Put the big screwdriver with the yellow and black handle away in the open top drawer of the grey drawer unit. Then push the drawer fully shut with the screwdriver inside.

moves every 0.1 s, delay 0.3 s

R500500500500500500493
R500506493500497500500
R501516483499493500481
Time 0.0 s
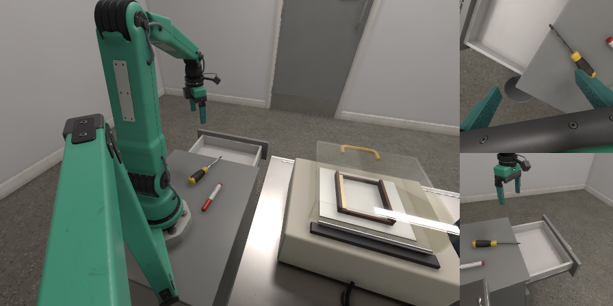C538 R469600442500600500544500410110

R502528469499488500500
R503539457498483501488
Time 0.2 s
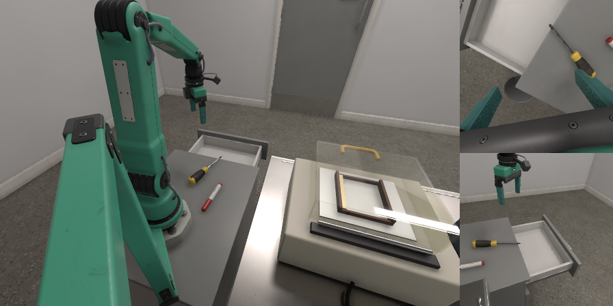C538 R469600442500600500544500410104

R503547449498480501500
R503550444498478501489
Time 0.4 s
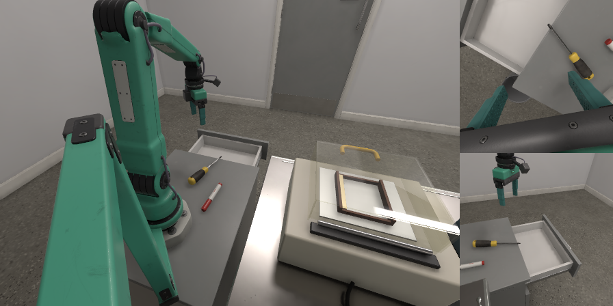C538 R469602440500600500548500412091

R503550444498478501500
R503549445498478502493
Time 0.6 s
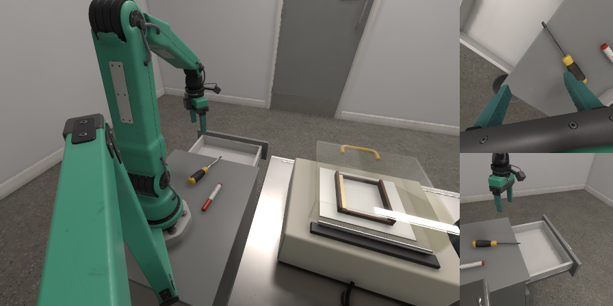C538 R470609433500600499556499417079

R502543452498480502500
R501535461498482502500
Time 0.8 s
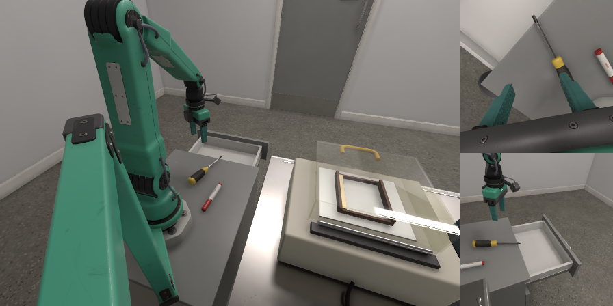C538 R471619422499600498568499427068

R500523474499487501500
R500512486500492501500
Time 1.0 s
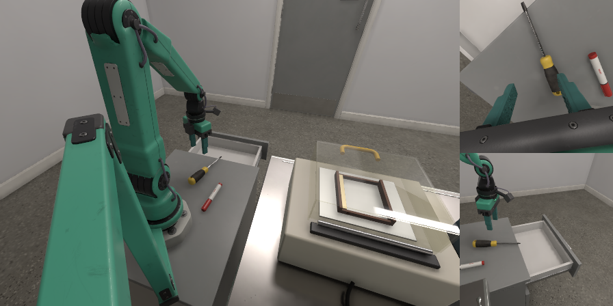C538 R471625415499600497574499433061

hold
hold
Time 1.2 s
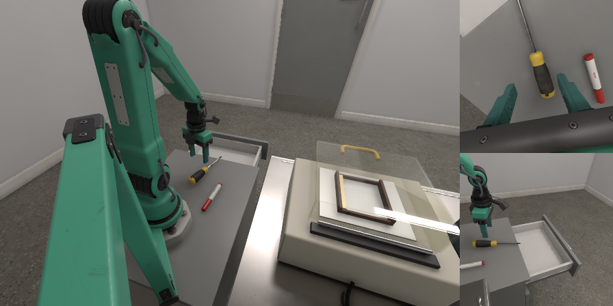C538 R471630409498600496580499441061

hold
R500500500
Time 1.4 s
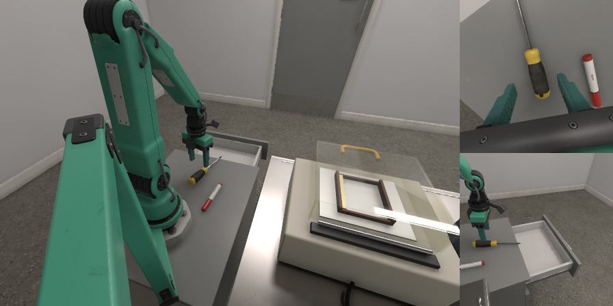C538 R471632407498600496583499444061

hold
R500508500
R500519499
R500532499
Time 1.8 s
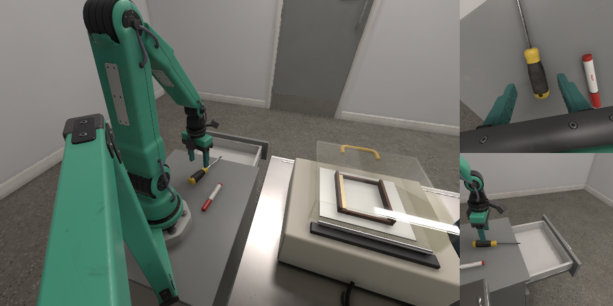C538 R471632407498600496583499445061

R500540499
R500539499
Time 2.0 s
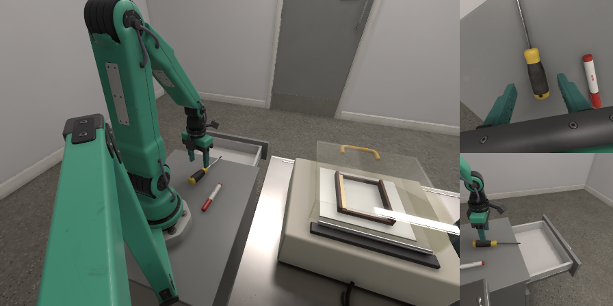C538 R471633407498600496583499445061

R500531499
R500520499
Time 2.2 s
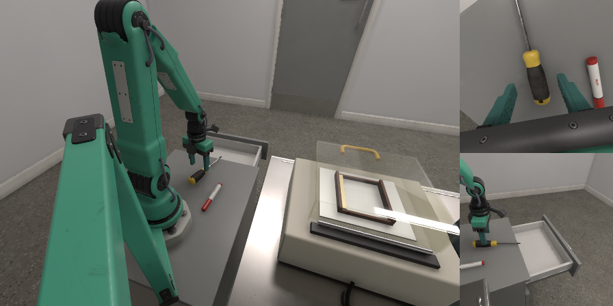C538 R471639407498600496583499445061

hold
hold
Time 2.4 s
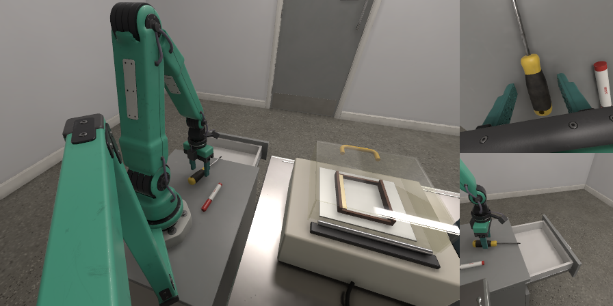C538 R471645406498600495583499445061

R500501500501501500460
R500501500500501500460
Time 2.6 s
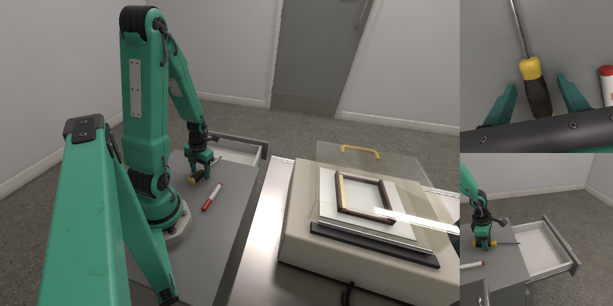C538 R471648406498600495583499445061

R500500500500500500460
R500500500500500500460
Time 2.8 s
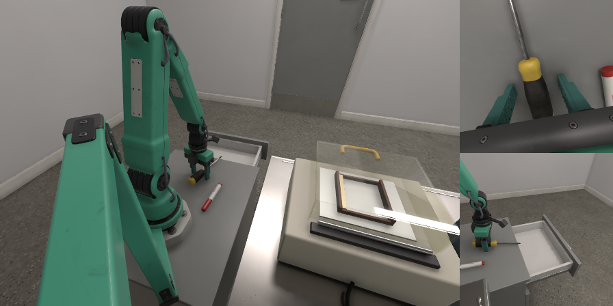C538 R471649406498600496583499444061

R500500500500500500466
hold
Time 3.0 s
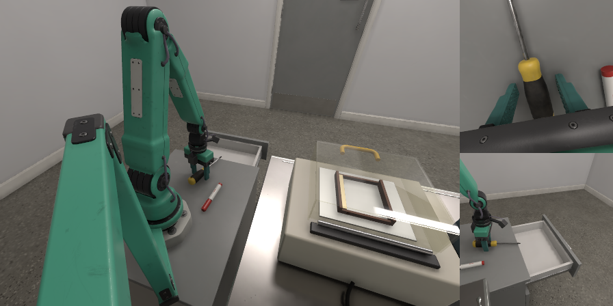C538 R471649406498600496583499444045

hold
hold
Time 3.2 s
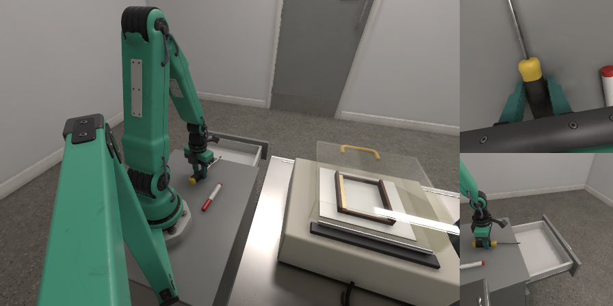C538 R471649406498600496583499444032

R500489500
R500477502
R502462508500504500500
R504454517500509499500
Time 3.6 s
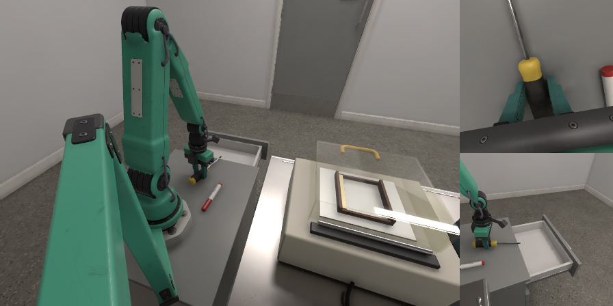C538 R471649406498600496583499444032

R509460532501517499500
R513472546501525499500
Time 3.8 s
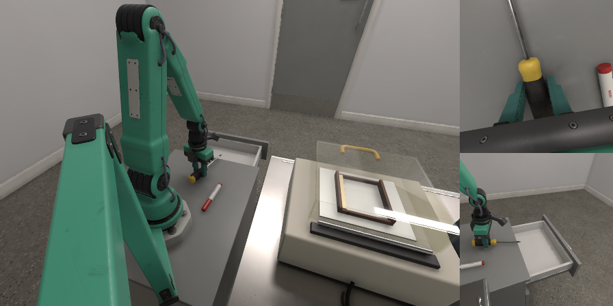C538 R471645406498600496583499444032

R516485556501531498500
R517493560501534498500
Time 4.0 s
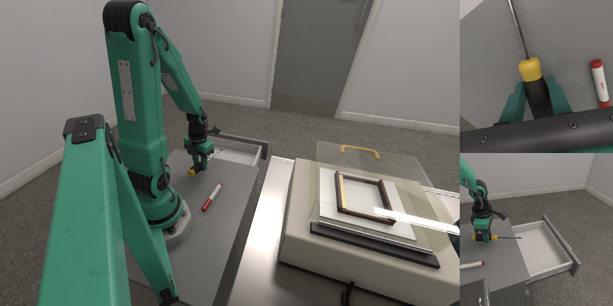C538 R472638409498600496580499439032

R518498562501535498500
R518500563502535498500
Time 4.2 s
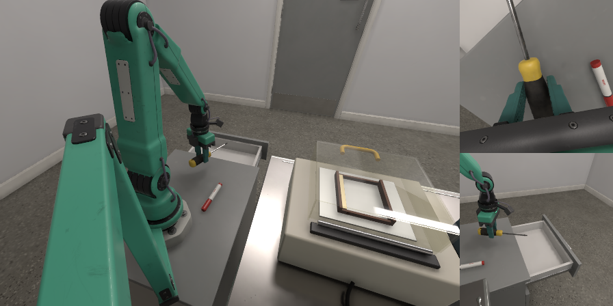C538 R474633417499600496570498429032

R518500563502535498500
R518500563502535499500
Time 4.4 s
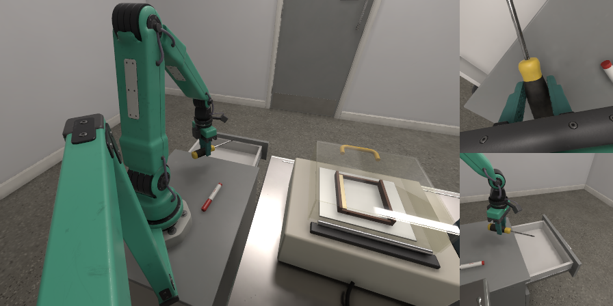C538 R477632426499600497556498417032

R518502563502535499500
R517506561502535499500
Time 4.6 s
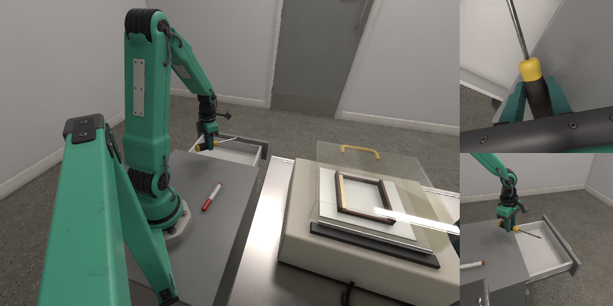C538 R481632439499600498534498406032

R514516553502535499500
R511526542501534499500
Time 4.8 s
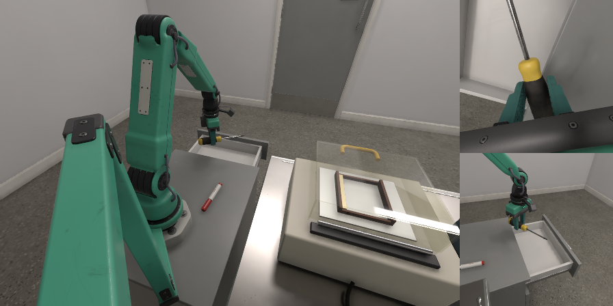C538 R483632446499600499520499402032

R507530527501529500500
R504528515501522500500
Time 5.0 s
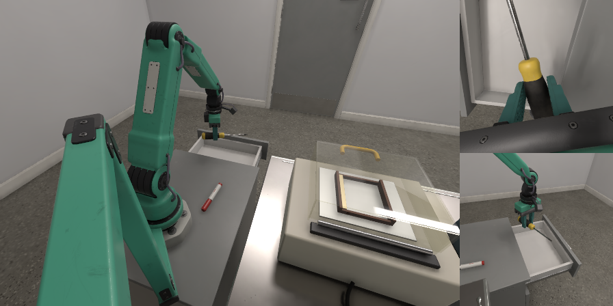C538 R485633456500600499501499400032

R502519506501513500500
R501510502500507500500
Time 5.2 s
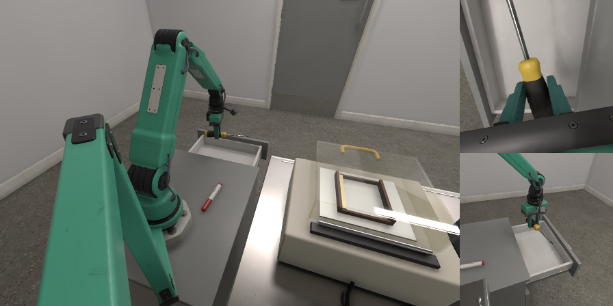C538 R487637463500600500482500402032

hold
hold
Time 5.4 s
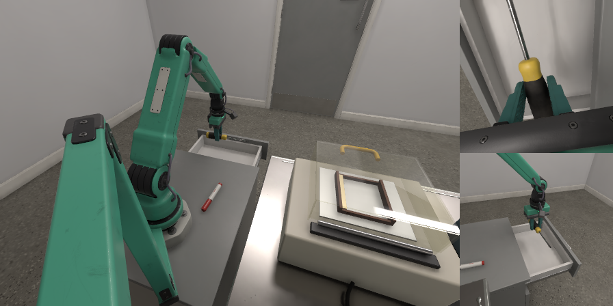C538 R488642465500600500471500404032

R500500500500500500500
hold
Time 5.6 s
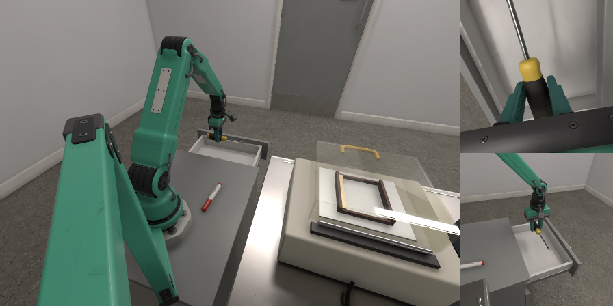C538 R488643465500600500467500405032

R500502500500500500505
R500511500
R500524500
R500541500
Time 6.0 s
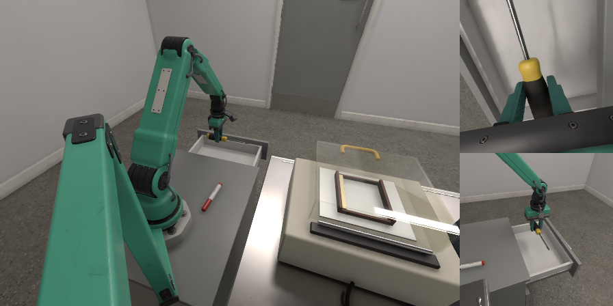C538 R488643465500600500467500406032

R500553500
R500560500
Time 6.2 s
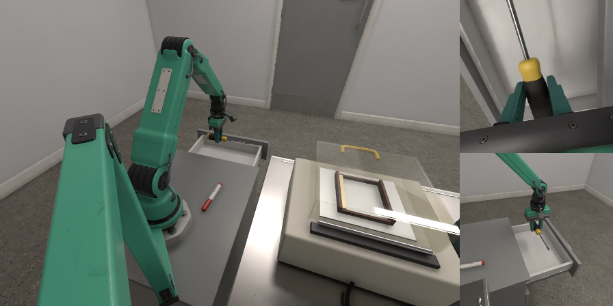C538 R488644465500600500467500406032

R500559500
R500551500
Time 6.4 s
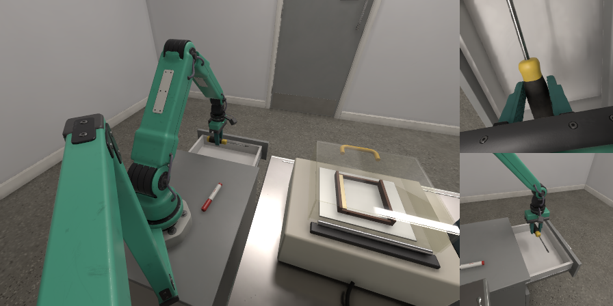C538 R488649465500600500467500406032

R500541499
R500529500
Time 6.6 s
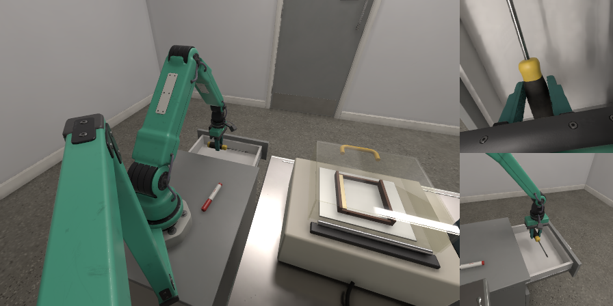C538 R488659465500600500467500406032

R500520500500500500525
R500511500
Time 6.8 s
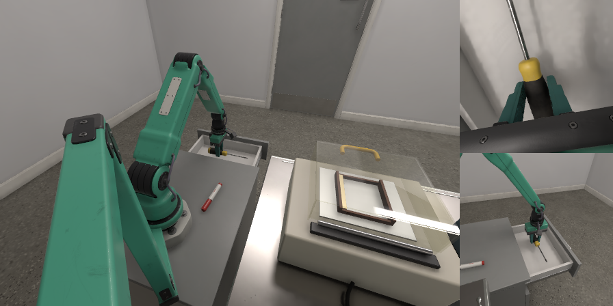C538 R488668465500600500467500406032

hold
hold
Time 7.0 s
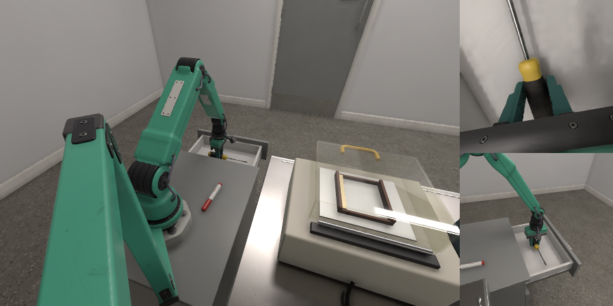C538 R488674465500600500467500406032

hold
hold
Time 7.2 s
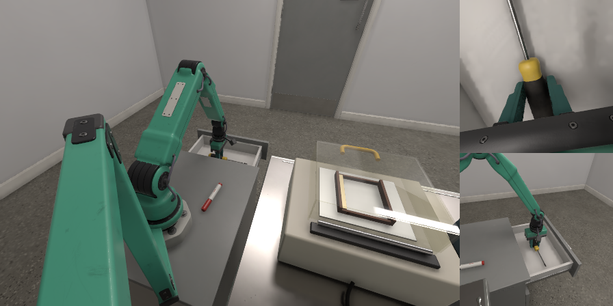C538 R488676465500600500467500406040

hold
hold
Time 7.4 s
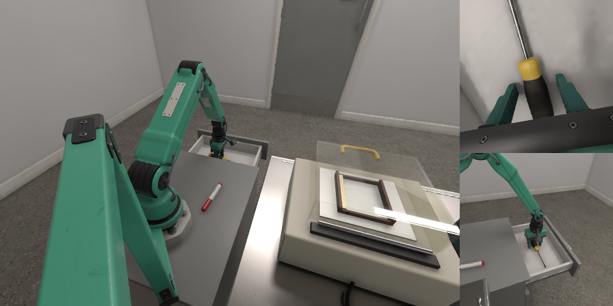C538 R488676465500600500467500406057

hold
R500487500
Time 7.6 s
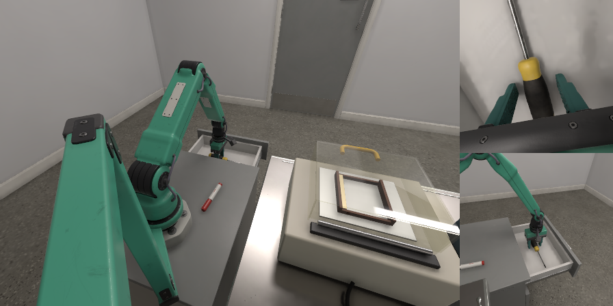C538 R488676465500600500467500406057

R500473501
R501454503
R502443506500500500491
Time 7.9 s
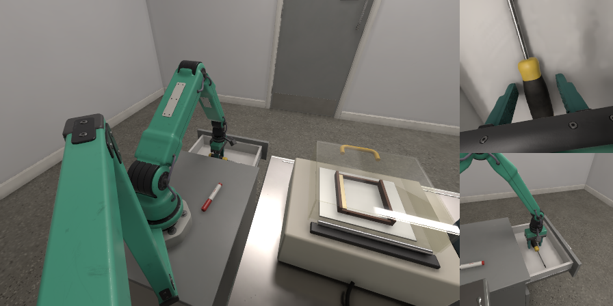C538 R488676465500600500467500406057

R506440517
R510444529500500500474
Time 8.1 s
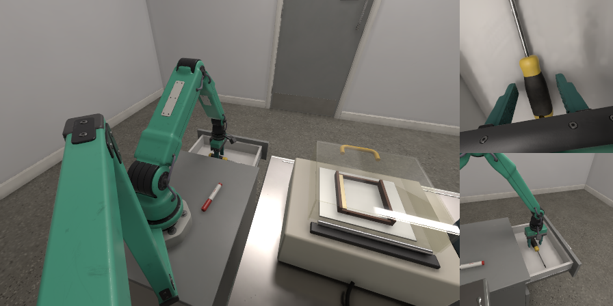C538 R488672465500600500467500406057

R516457544
R519471554500500500479
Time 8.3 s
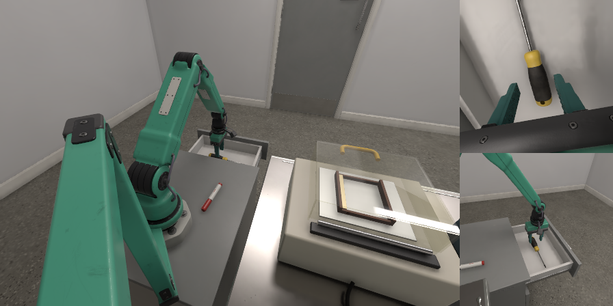C538 R488662466500600500467500406048

R521485559
R521494560500500500494
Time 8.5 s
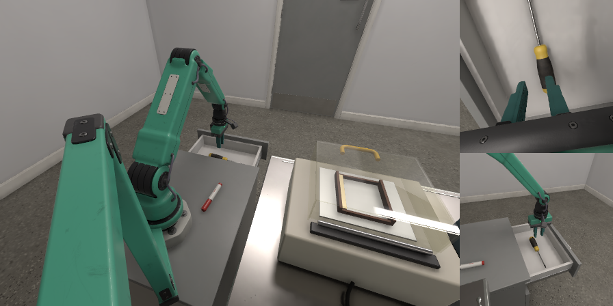C538 R490654471500600500467500406026

R519501555
R517508550
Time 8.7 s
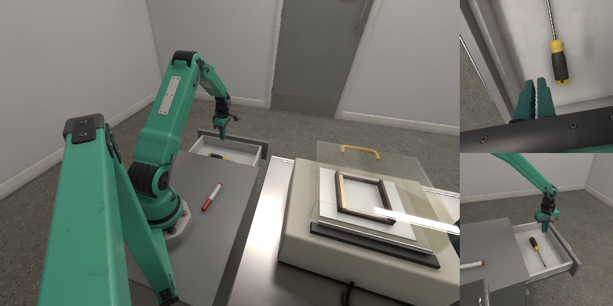C538 R494649482500600500467500406004

R515512545
R512522535
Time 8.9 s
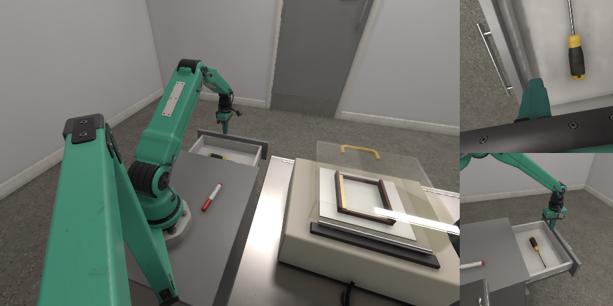C538 R496648489500600500467500406000

R508533524
R505537514
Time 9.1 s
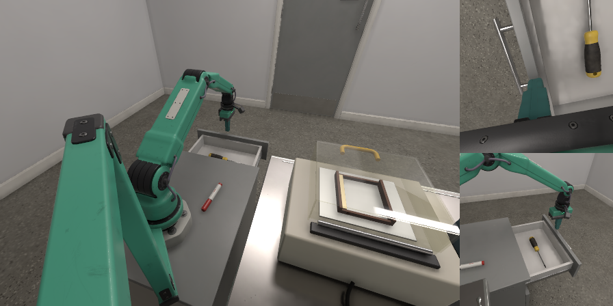C538 R499649497500600499467499406000

R502532507
R501521503
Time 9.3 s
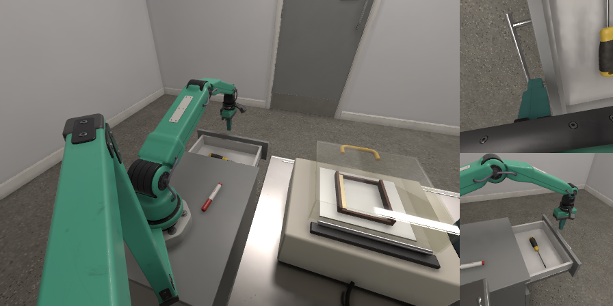C538 R501653503500600499467499406000

hold
hold
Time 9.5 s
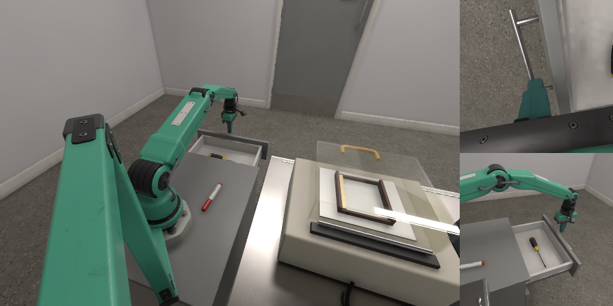C538 R502659505500600500467499406000

hold
hold
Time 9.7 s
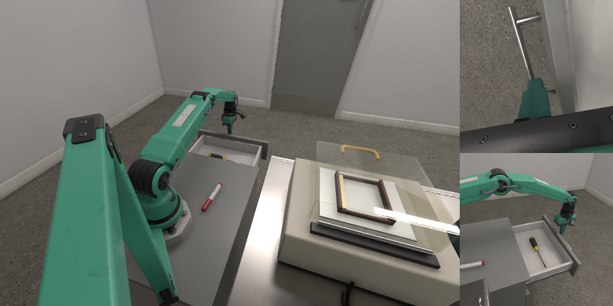C538 R502662505500600500467500406000

hold
R497500492
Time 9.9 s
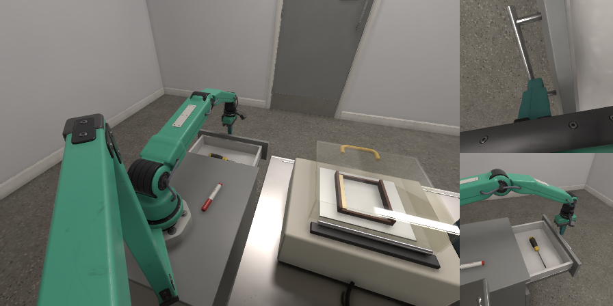C538 R502663505500600500467500406000

R494500483
R490500472
R488500465499500500500
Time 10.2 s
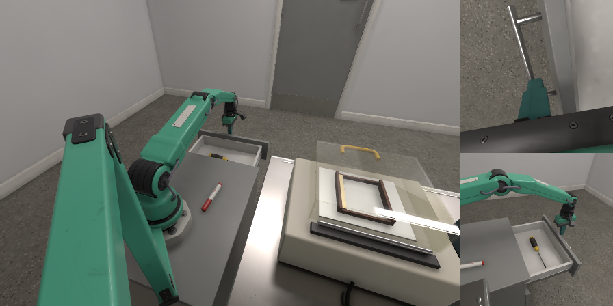C538 R502663505500600500467500406000

R485500457497500501500
R482500447493500502500
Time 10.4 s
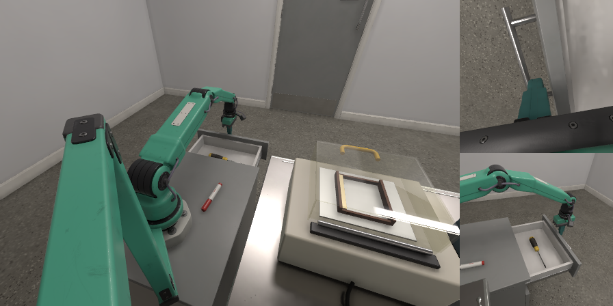C538 R501663502500600500467500406000

R480500441491500503500
R478500438490500503500
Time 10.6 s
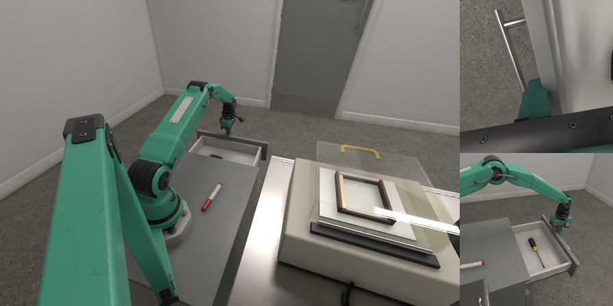C538 R499663497500600500467500406000

R478500437489500504500
R478500437489500504500
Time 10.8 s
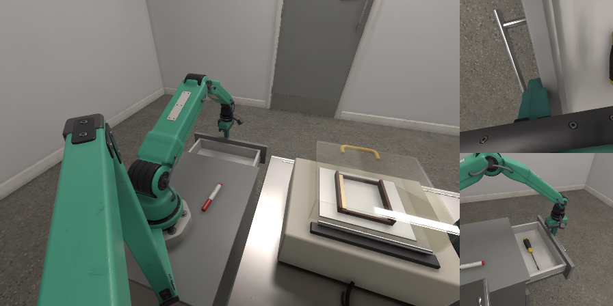C538 R496663490499600498467497406000

R478499437489500504500
R478499438489500504500
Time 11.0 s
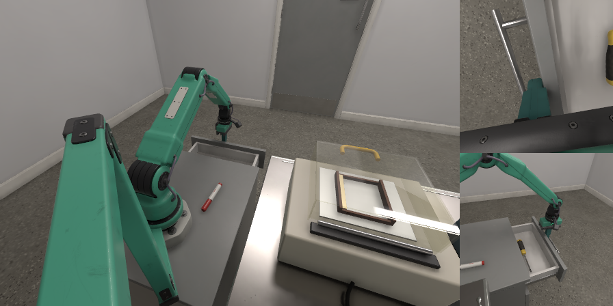C538 R492663478497600491467491406000

R479499439490500503500
R480499443492500503500
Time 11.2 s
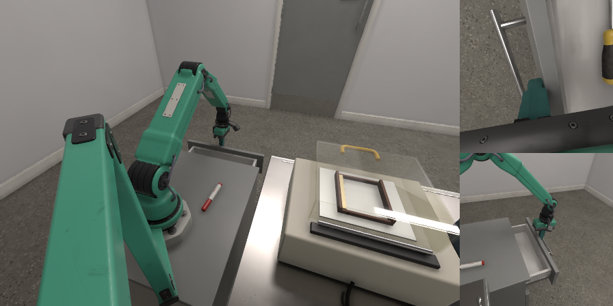C538 R490663470496599487468486406000

R482499451494500502500
R486499461
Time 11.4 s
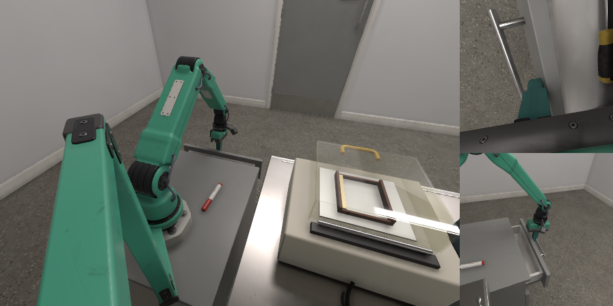C538 R486663461494598482468481407000

R490499471
R493499480
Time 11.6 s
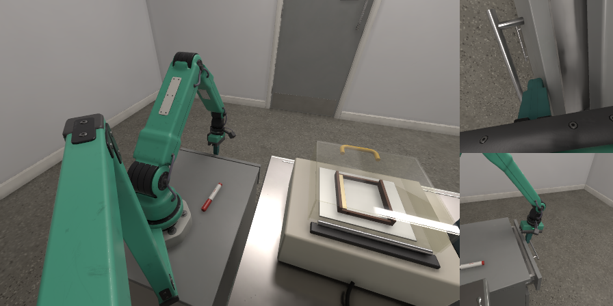C538 R483663452493597478468477408000

R496499489
hold
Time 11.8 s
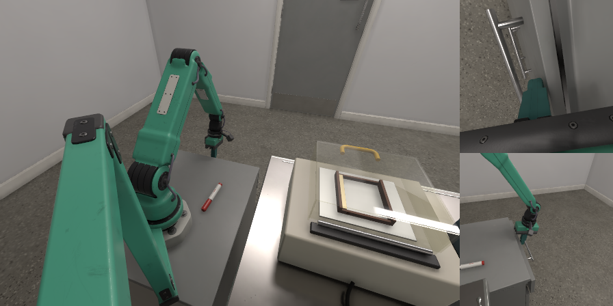C538 R481663446492597476468475408000

hold
R500500499
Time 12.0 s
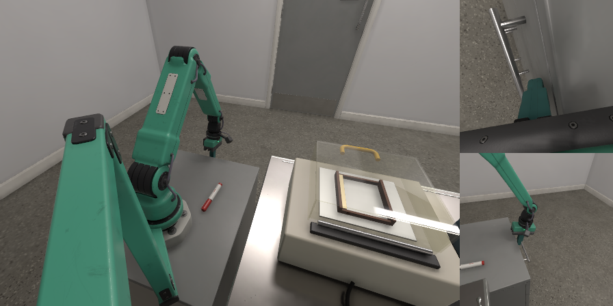C538 R480663442492597476468474409000

hold
hold
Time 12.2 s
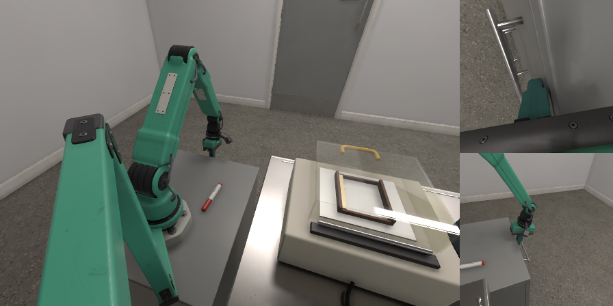C538 R480663442492597476468475409000

hold
R503493507502500499500
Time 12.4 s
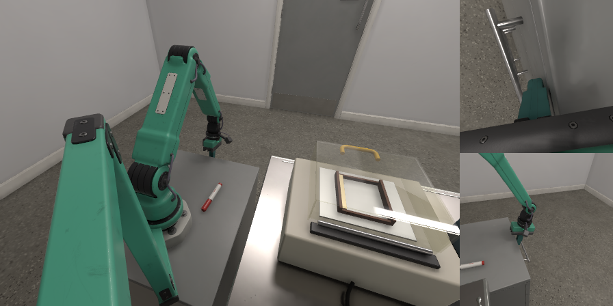C538 R480663442492597476468475409000

R506485516504500499500
R510471527507500498500
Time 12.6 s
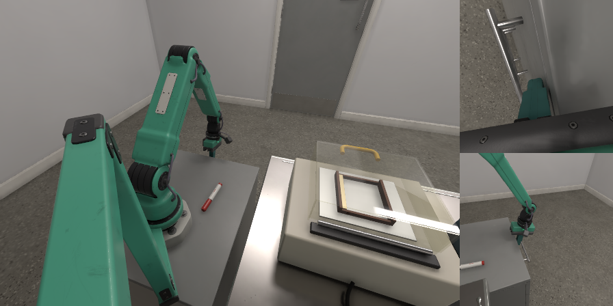C538 R480663442492597476468475409000

R512460531509500497528
R511449530510500497500
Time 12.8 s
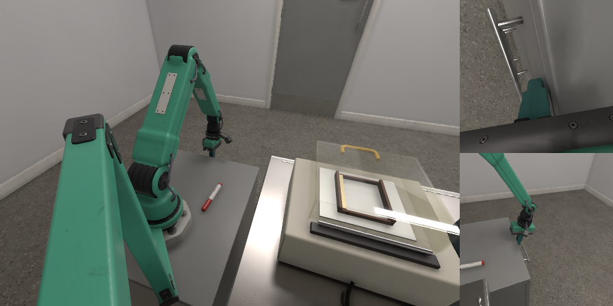C538 R480662442492597477468475408000

R509444525510500497540
R507446520510500496540
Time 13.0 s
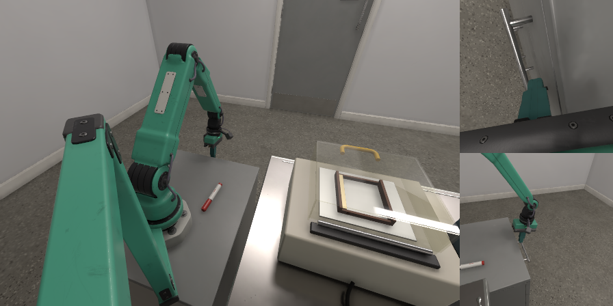C538 R481658447493598480468479407000

R505452516510500497540
R504463511509500497540
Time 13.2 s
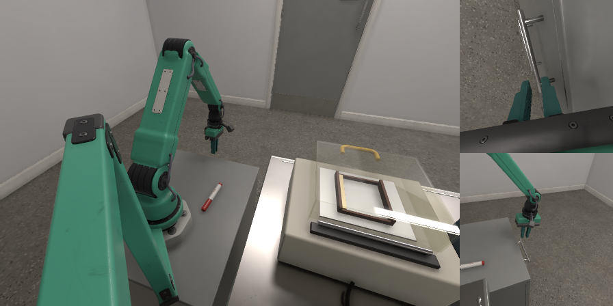C538 R483650452495599486468485406027

R503474508508500497533
R502485505
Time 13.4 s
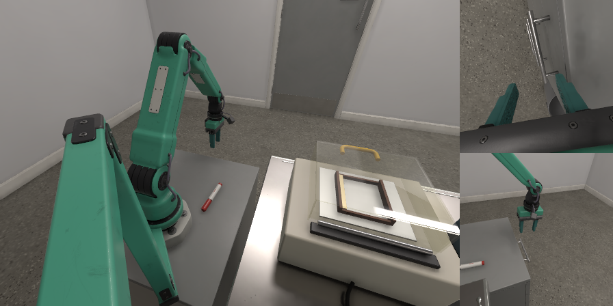C538 R484641455497600491468491406066

hold
hold
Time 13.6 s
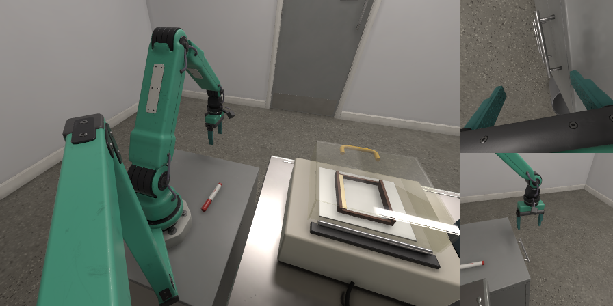C538 R485635457499600496468496405106

hold
hold
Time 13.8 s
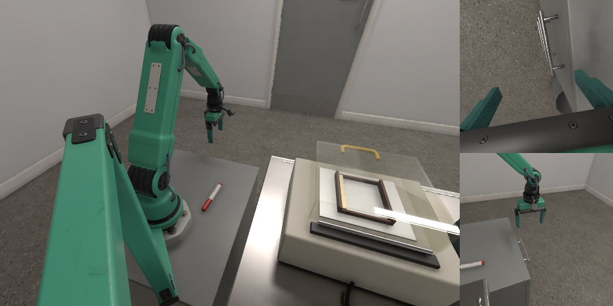C538 R485632457500600500468500405110

hold
hold
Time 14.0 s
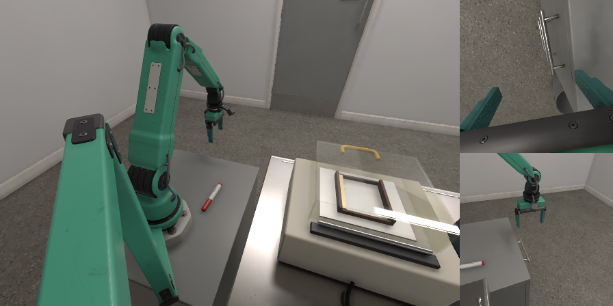C538 R485632458500600500468500405110

hold
hold
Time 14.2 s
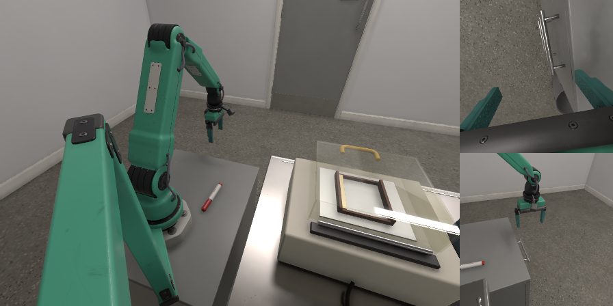C538 R485632458500600500468500405110

hold
hold
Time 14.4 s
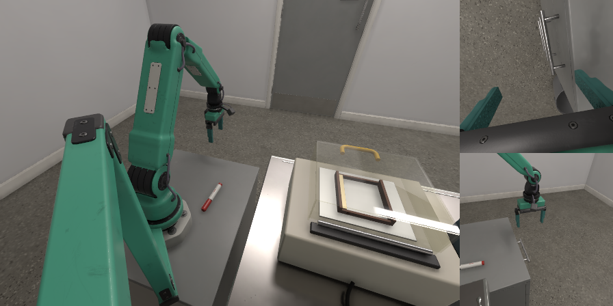C538 R485632458500600500468500405110

hold
hold
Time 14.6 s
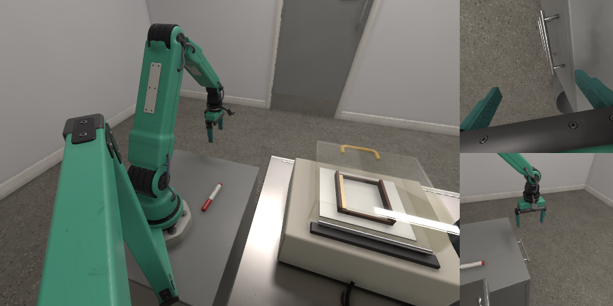C538 R485632458500600500468500405110

done
